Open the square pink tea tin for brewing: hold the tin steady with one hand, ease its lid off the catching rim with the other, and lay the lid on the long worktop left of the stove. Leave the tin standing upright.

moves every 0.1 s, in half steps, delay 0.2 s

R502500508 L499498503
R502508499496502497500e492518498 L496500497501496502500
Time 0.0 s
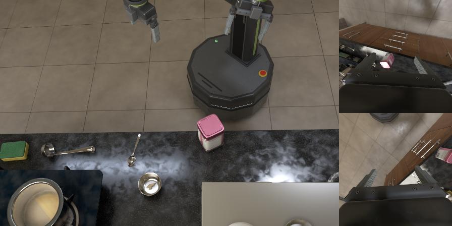C559 R457723464500600500568500426110e472695531 L540734460471591471596529494110e627698470

R501520486489508492500e475546491 L494504489505490504500e491522480
R499538469479516486500e461578487 L490510476512480510500e480560449
R499554451471522479500 L482514462516472514500e477570449
R501564443470526473500 L476518451518464517500
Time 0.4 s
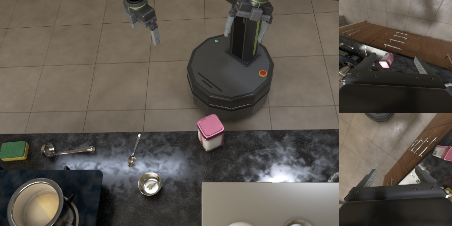C559 R457726461504600494564493424110e469700530 L539735458470591472595531501110e626699468

R503564446470532469500 L477520449519460519500
R503562455473536467500 L477518449517458520500
R502562461479536464500 L476518447517458520500
R500560466482534462500 L475520445519458519500
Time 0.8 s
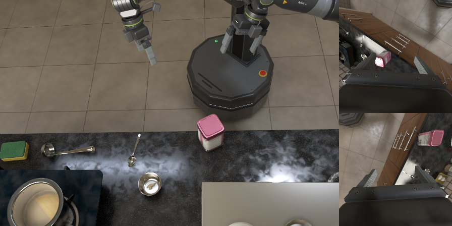C559 R457741448520593469541464416110e460721529 L534739446465591477585541532110e622711460

R501558472486536460500 L477520444518458517500
R500556479489536458500 L476518447518458517500
R499552485488534456500 L478518450518456517500
R500550491488532456500 L478518450518456517500
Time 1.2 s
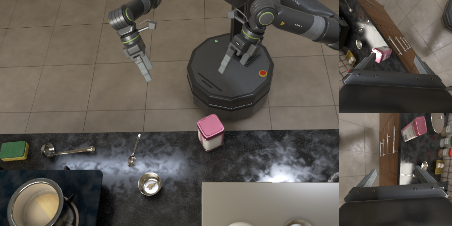C559 R457754440535580451503447416110e456740531 L528744433459588478563545563110e615727452

R502550495491532457500 L477516449520458517500
R501550497494532455500 L480516449522458516500
R499548503493532454500 L480518449521458514500
R499546507493530454500 L479518452521458514500
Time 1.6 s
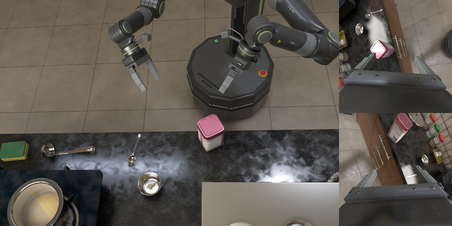C559 R457766437544562435464446424110e456758536 L523748421455587478532539587110e607740448

R499546512496528454500 L480516454521456514500
R500544516498528454500 L482516453522456511500
R497544520499528451500 L480516454524458510500
R495542521498528454500 L481516456523460508500
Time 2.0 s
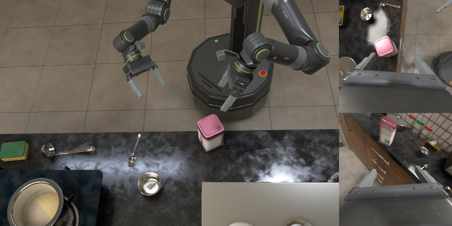C559 R456777438546543423430464438110e459776543 L518753410453586478497524597110e598749446

R496540522500526457500 L483514459522462507500
R500532521499520464500 L487510471517468507500
R499522514499514473500 L492508481512478505500
R500510509499508485500 L497502490506488503500
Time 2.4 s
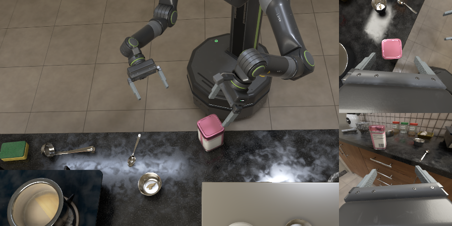C559 R455787443541527413411492455110e466790552 L514757400454587480467505594110e587754444

L498500496
hold
hold
hold
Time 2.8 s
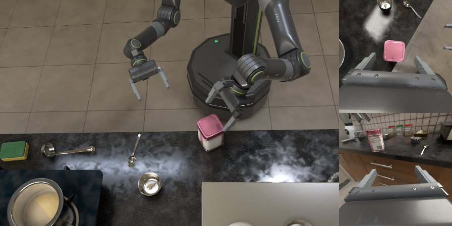C559 R455789444539523411408500460110e469794555 L513758397454587480460500591110e584755443

hold
R500498504 L502496504
R501498506 L501494506
R501496506 L501494506
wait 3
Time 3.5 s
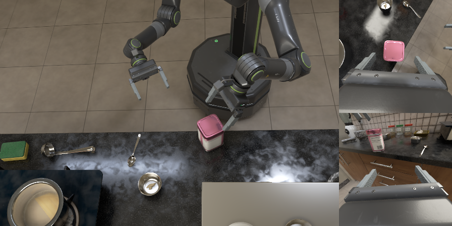C559 R455789444539523411409500460110e470794555 L513757397454587480460500592110e584755443

R501496502
R501490502e496486497 L500500504e496498502
R500480504e496476497 Le498494505
R500470504e496468497 Le501490506
R500468504e496464497 Le501488506
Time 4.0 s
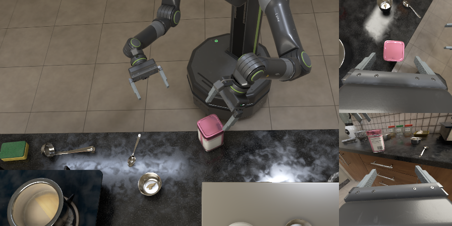C559 R455787444539523411409500460110e469793555 L513757397454587480460500592110e584755443

R501466502e496462497 Le501488506
R501466502e496464497 L501498502500500500500e499488507
R500470504e496468497 Le498490505
R500476504e496474497 L500496504e497492504
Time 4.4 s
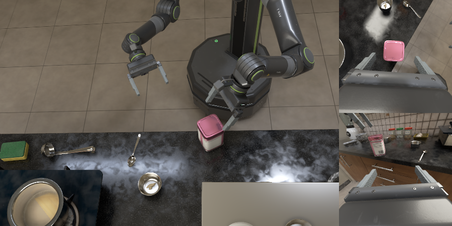C559 R455780444539523411409500460110e470786555 L513757397454587480460500592110e586751445

R499486503e496484497 Le495496503
R501494502
hold
hold
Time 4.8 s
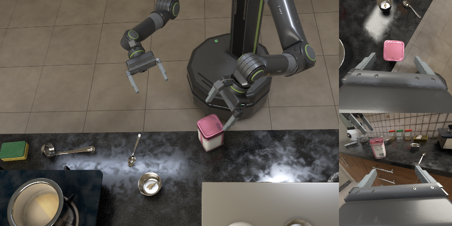C559 R455776444539523411409500460110e470782555 L513757398454587480460500592110e587749446

hold
L494512497500498500500
L484530488500496500500
L477544483500496500500
L475550484
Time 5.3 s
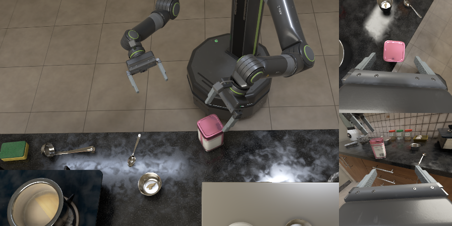C559 R455776444539523411409500460110e470782555 L512760396455587480459500591110e586750446

L479540491499498498500
L486526496
L493512499
hold
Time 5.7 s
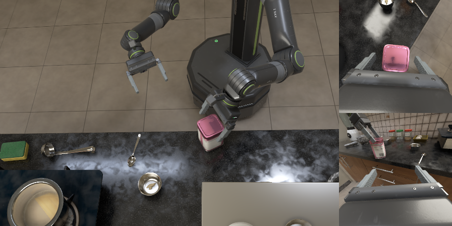C559 R455776444539523411409500460110e470782555 L507770393456587479457500590110e580756448

hold
L502496504498500501460
L500496504498500501460
L499498503500500500460
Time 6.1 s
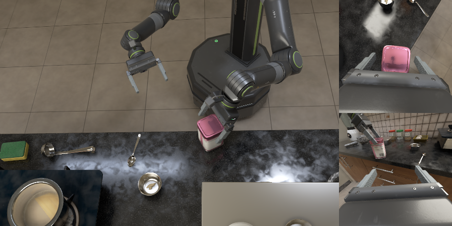C559 R455776444539523411409500460110e470782555 L506771393456587479457500590110e578757448

hold
hold
L502496504500500500460
L502496504500500500460
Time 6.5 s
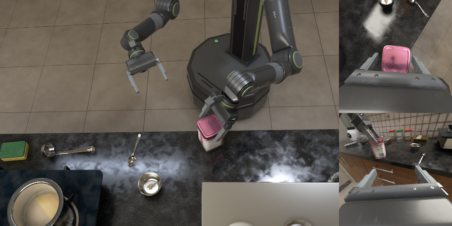C559 R455776444539523411409500460110e470782555 L506771393455587479457500590087e578757448

L502496504500500500490
L502496504500500500490
L500496504500500500490
hold
hold
L501496502
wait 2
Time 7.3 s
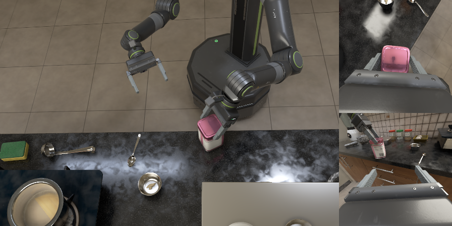C559 R455776444539523411409500460110e470782555 L506771393455587479457500590081e579757448

L498482505
L495468507
L478460518
L459458533
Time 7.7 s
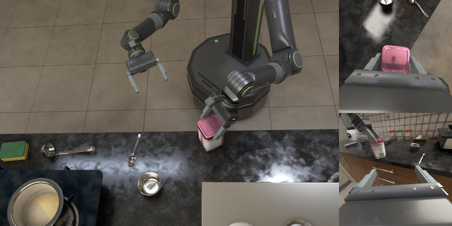C559 R455776444539523411409500460110e470782555 L506770393455587479457500590081e578757448

L438472549
L424490556498502501500
L418498559
L417498562
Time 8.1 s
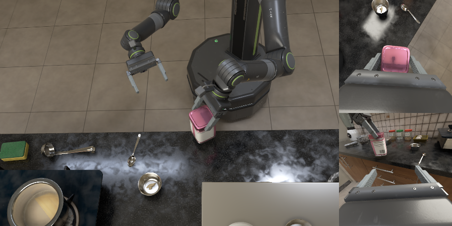C559 R455776444539523411409500460110e470782555 L498763399456587479457500590081e569757447

L418500564501502502500
L421500560
L427500555500502500500
R501498502 L434500551
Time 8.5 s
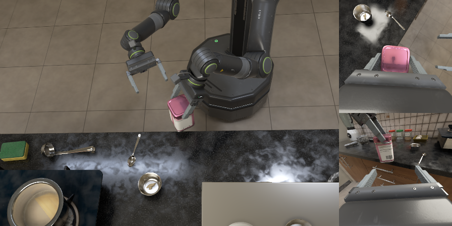C559 R455776444539523411409500460110e470782555 L479763412455587479458500591081e551763453

R508504489 L451498540
R515512472 L469498528
R524518447 L487498514
R531518431
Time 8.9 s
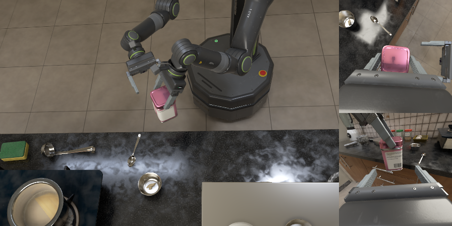C559 R456777443539523411409500460110e470781554 L464764422455587479459500591081e536766460

R532514433
R526508443
R520502460
R514500475
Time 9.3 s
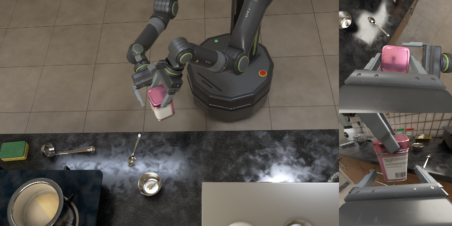C559 R462781428540523411409500459110e469771546 L463764423455587480459500591081e534766462

R508498489
hold
hold
R502496508499500498460
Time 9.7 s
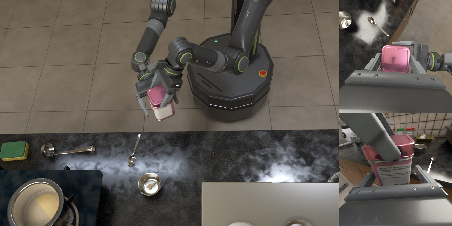C559 R465782421539523411409500459110e467762539 L463764424455587480459500591081e534766462

R502496508499500498460
R501496506500500500460
R501496506
R502496508500500500460
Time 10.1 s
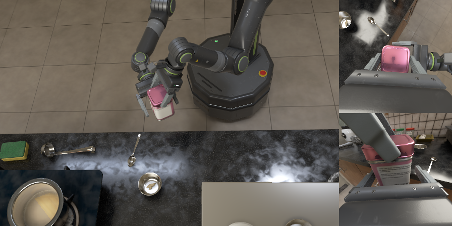C559 R465782421539522411409500460110e467762540 L463764424455587480459500591081e534766462

R502496508500500500460
R499496507500500500490
R498496505500500500490
R498496505500500500490
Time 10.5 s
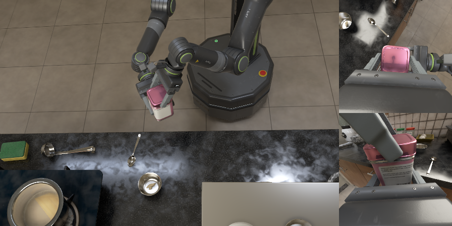C559 R465783421540522411409500459074e467762540 L462764424454586479459500591081e534766462

hold
hold
R499494507
hold
hold
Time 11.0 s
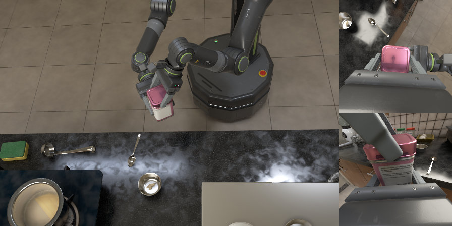C559 R465783421540522411409500459074e467761539 L462764423454586479459500591081e534766462

L503494505
L503492505
L503488505
L503486505
L503484505
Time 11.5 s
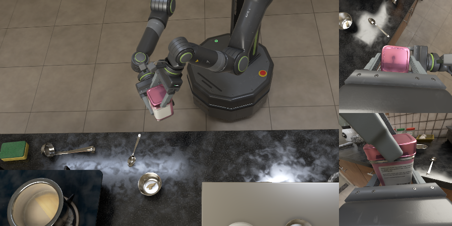C559 R465782421540522411409500459074e467762539 L462764423454586479459500591081e534766462

L503480505
L502482504
L502484504
L502480504
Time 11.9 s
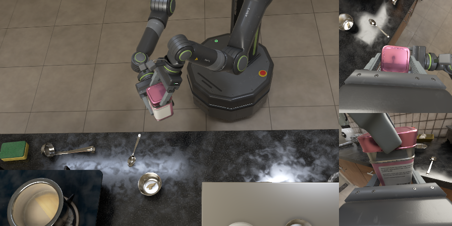C559 R465783421540523411409500459074e467762539 L462761424455587479459500591081e533764461

L502478504
L502480504
L501484502
hold
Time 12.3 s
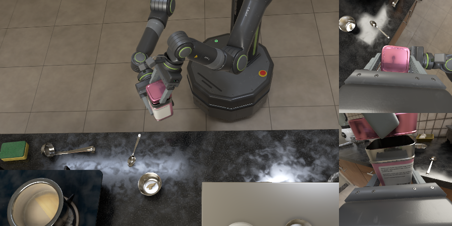C559 R465783421540523411409500459074e467761539 L463757424455587480459500591081e532762460

L500496504
L500498504
hold
L502498499
L508496485500494500500
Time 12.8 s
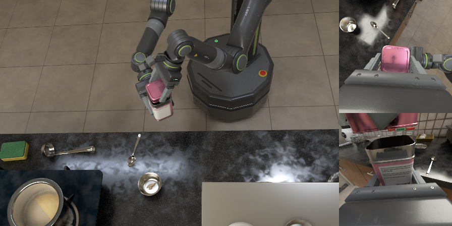C559 R465783421540523411409500459074e467761539 L463756424455587480459500591081e532761459

L516496462500486500500
L527496436500478500500
L535496413498472501500
L539502402498468501500
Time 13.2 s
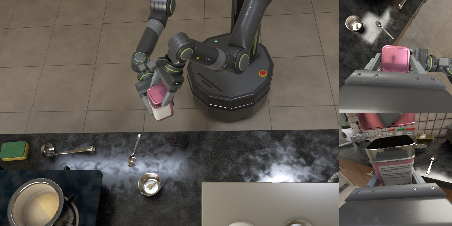C559 R465783421540523411409500459074e467761539 L465756417457587477452500588081e533759457

L541510401498466501500
L540522404498466501500
L537538408497468499500
L536550411499468498500
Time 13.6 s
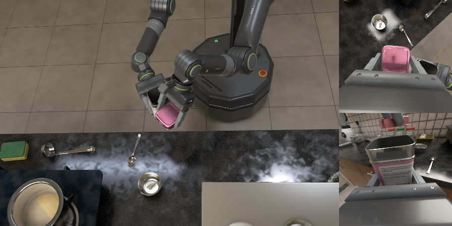C559 R465783421540523411409500459074e467761539 L474758395463587467432499574081e539753452

L535554416498468501500
L535560420498470501500
L533568426497474499500
L525578444497480499500
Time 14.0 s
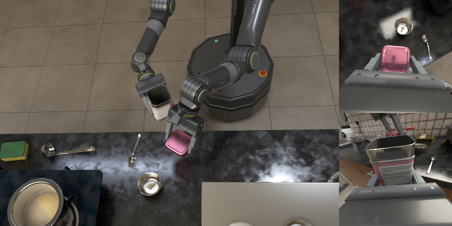C559 R465783421540523411409500459074e467762539 L481770374472587459417499555081e541750449

L516582462498488501500
L510572481498494501500
L506554494
L504536503
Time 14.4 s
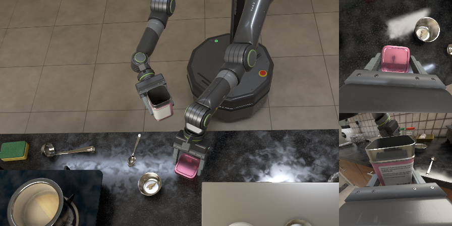C559 R465783421540523411409500459074e467762539 L486787362478587456410500544081e538745449

L503520505
L504508507
L502500508
hold
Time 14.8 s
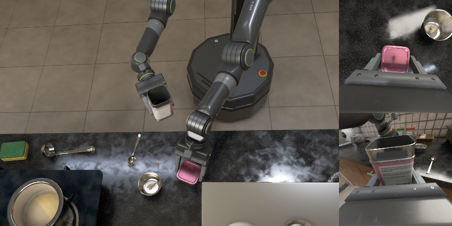C559 R465783421540523411409500459074e467762539 L487795360478587455410500543081e535744449

hold
L502498508500500500529
hold
hold
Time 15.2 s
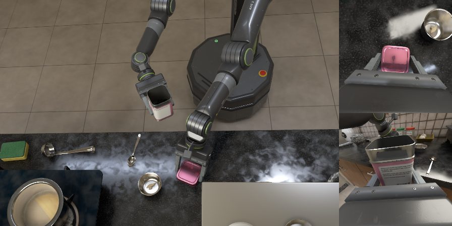C559 R465783421540523411409500459074e467762539 L487795360479587455410500544081e535744449

hold
hold
hold
L503494510
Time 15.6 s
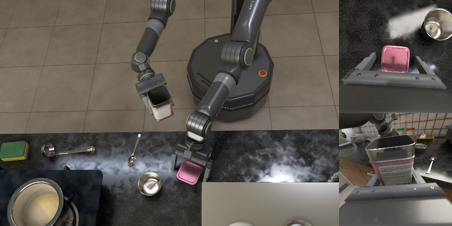C559 R465783421540523411409500459074e467761539 L487795360479587456410500544110e535743449

L506478511
L507458517
L505432531500504500500
L502418546500508500500
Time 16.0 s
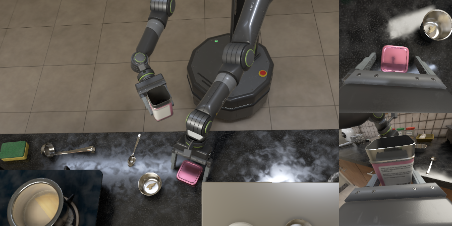C559 R465783421540523411409500459074e467762539 L487793361479587455410500544110e536745449

L492416561500516500500
L480422574500522500500
L474426579500526500500
L473430582500526500500
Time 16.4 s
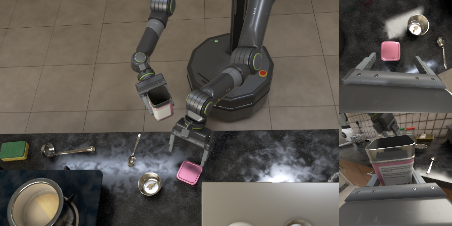C559 R465782421540523411409500459074e467762539 L486776372475587457414500552110e543752449

L473434585502528499500
L472438587503530501500
L470444593501530502500
L471456599500530500500
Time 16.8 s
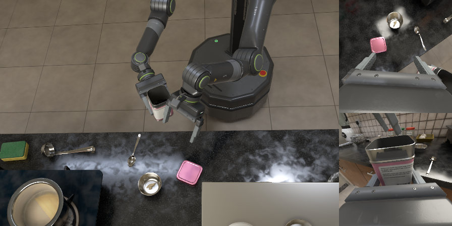C559 R465783421540523411409500459074e467761539 L480761389467587463427501568110e544754450

L469470605502532499500
L469486607502534499500
L467506599500532500500
L462524586500528500500
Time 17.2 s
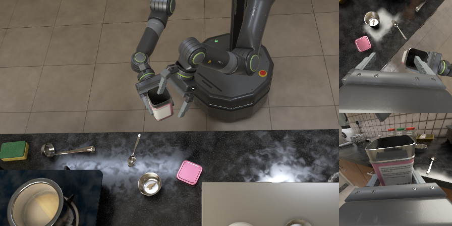C559 R465783421540523411409500459074e467761539 L474754411459587472444501583110e541757452

L462542547503516501500
L465552512502506499500
L475544495
L484528495
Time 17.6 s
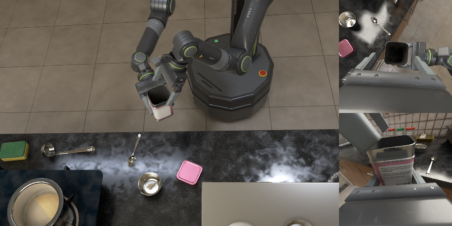C559 R465782421540523411409500459074e467761539 L466761425455587479458500591110e536765459

L493512499
hold
L500498504
L500498504501500502460
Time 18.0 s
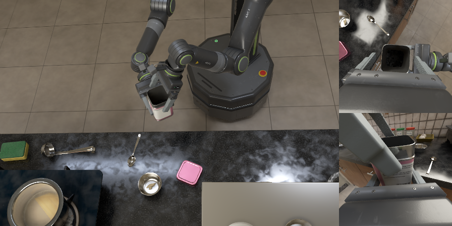C559 R465783421540523411409500459074e467761539 L463767423455587479459500591110e534767462

L502498504500500500460
L501498502500500500460
L499496503
L502496504498500501460
L502498504498500501460
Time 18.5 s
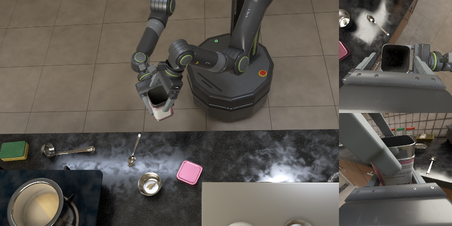C559 R465783421540523411409500459074e467761539 L463767424455587480459500591101e534768462

L499498503500500500460
L499498503500500500490
L499498503500500500490
L502498504500500500490
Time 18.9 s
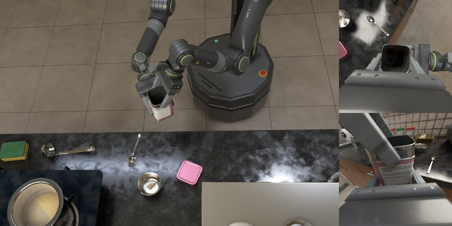C559 R465783421540523411409500459074e467761539 L463767424455587480459500591074e535768462

hold
hold
hold
hold
hold
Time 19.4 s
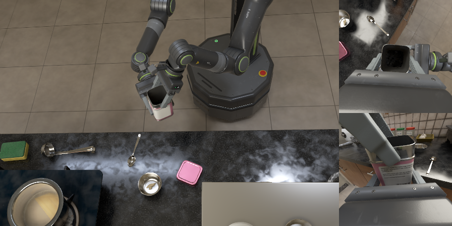C559 R465783421540523411409500459074e467761539 L463767424454587480459500591073e535768462

R501494506500500500536
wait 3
R502498508
hold
hold
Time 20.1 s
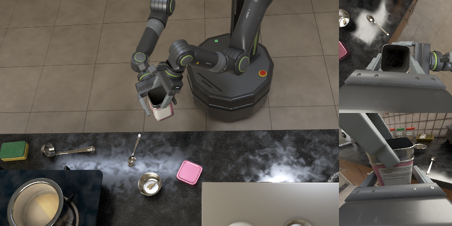C559 R465782421540523411409500459105e467761539 L463767424455587480459500591073e535768462

hold
R500496516 L504496495
R491496530 L511496483
R482496551 L526494468
R472496571 L544492454
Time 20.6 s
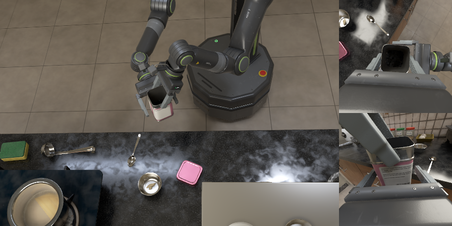C559 R465782422540523411409500459110e467763540 L463767423455587480459500591073e535768462

R467498583 L561492445
R468498585 L576490439500498500500
R471498574 L584488437
R479498554 L584488437497498499500
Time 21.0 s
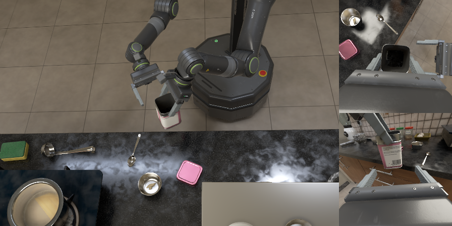C559 R458782435539523411409500460110e469777550 L472766413455587480459500591073e545764456

R486498533 L583488438
R494498514 L584490437500498500500
L578498443500498500500
L567512451
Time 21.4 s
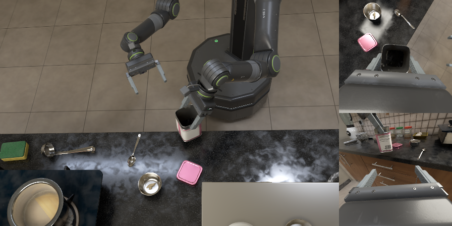C559 R453782447539523411409500460110e469784558 L491764398455587479458500591073e562758448

R502496504 L547524468497498499500
L525530487
L508526498
L501520502
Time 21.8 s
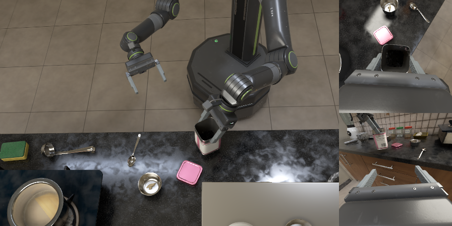C559 R453782448540523411409500459110e469784558 L505768386455587479457500590073e574754446

L502512504
hold
L502498504
hold
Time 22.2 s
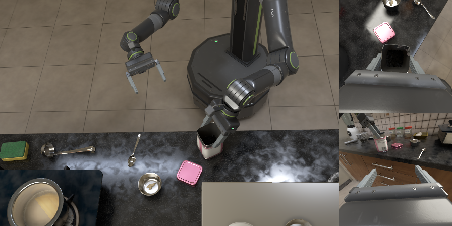C559 R453782448540523411409500459110e469784558 L506773386455587478457501590073e575756447

hold
hold
L501500502500500500537
hold
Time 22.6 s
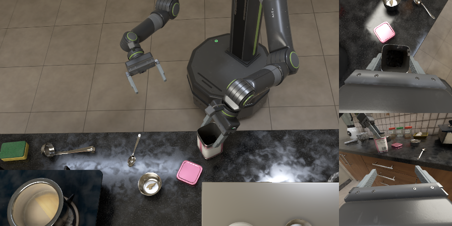C559 R453782448540523411409500459110e469784558 L506773386455587478457501590073e575756447

hold
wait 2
L500496504
hold
hold
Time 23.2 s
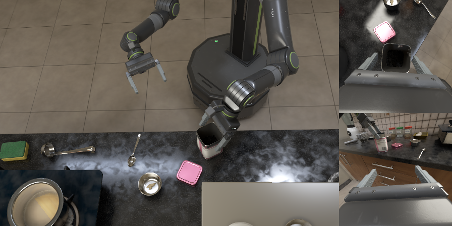C559 R453782448540523411409500459110e469784558 L506774385455587478457501590106e575756447

L505488504
L511472508
L521450514
L534428521
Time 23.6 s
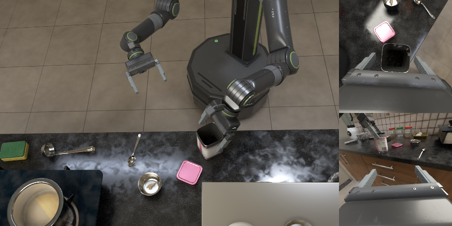C559 R453782448540523411409500459110e469784558 L507773386455587478457501590110e575756447

L542414523
L543412522
L537424519
R499498503 L526446515
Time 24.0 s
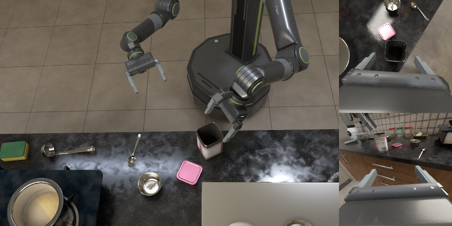C559 R453782448540523411409500459110e469784558 L513758389455587478457501590110e583748445

L516466512
hold
hold
hold
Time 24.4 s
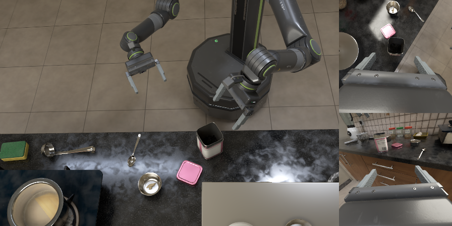C559 R453782448540523411409500459110e469784558 L520746392455587478457501590110e589740444

hold
hold
hold
hold
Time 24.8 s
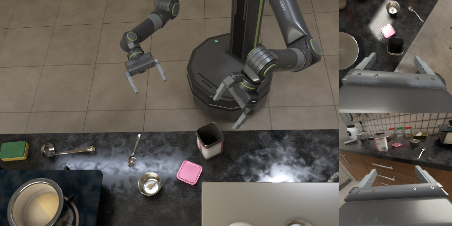C559 R453782448540523411409500459110e469784558 L520746392455587478457501590110e589740444

hold
hold
hold
hold
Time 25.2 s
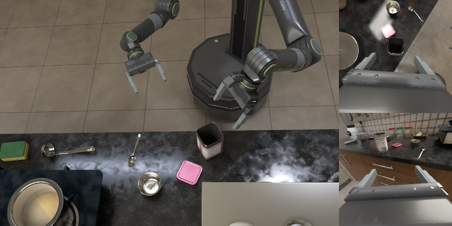C559 R453782448540523411409500459110e469784558 L520746392455587478457501590110e589740444

done
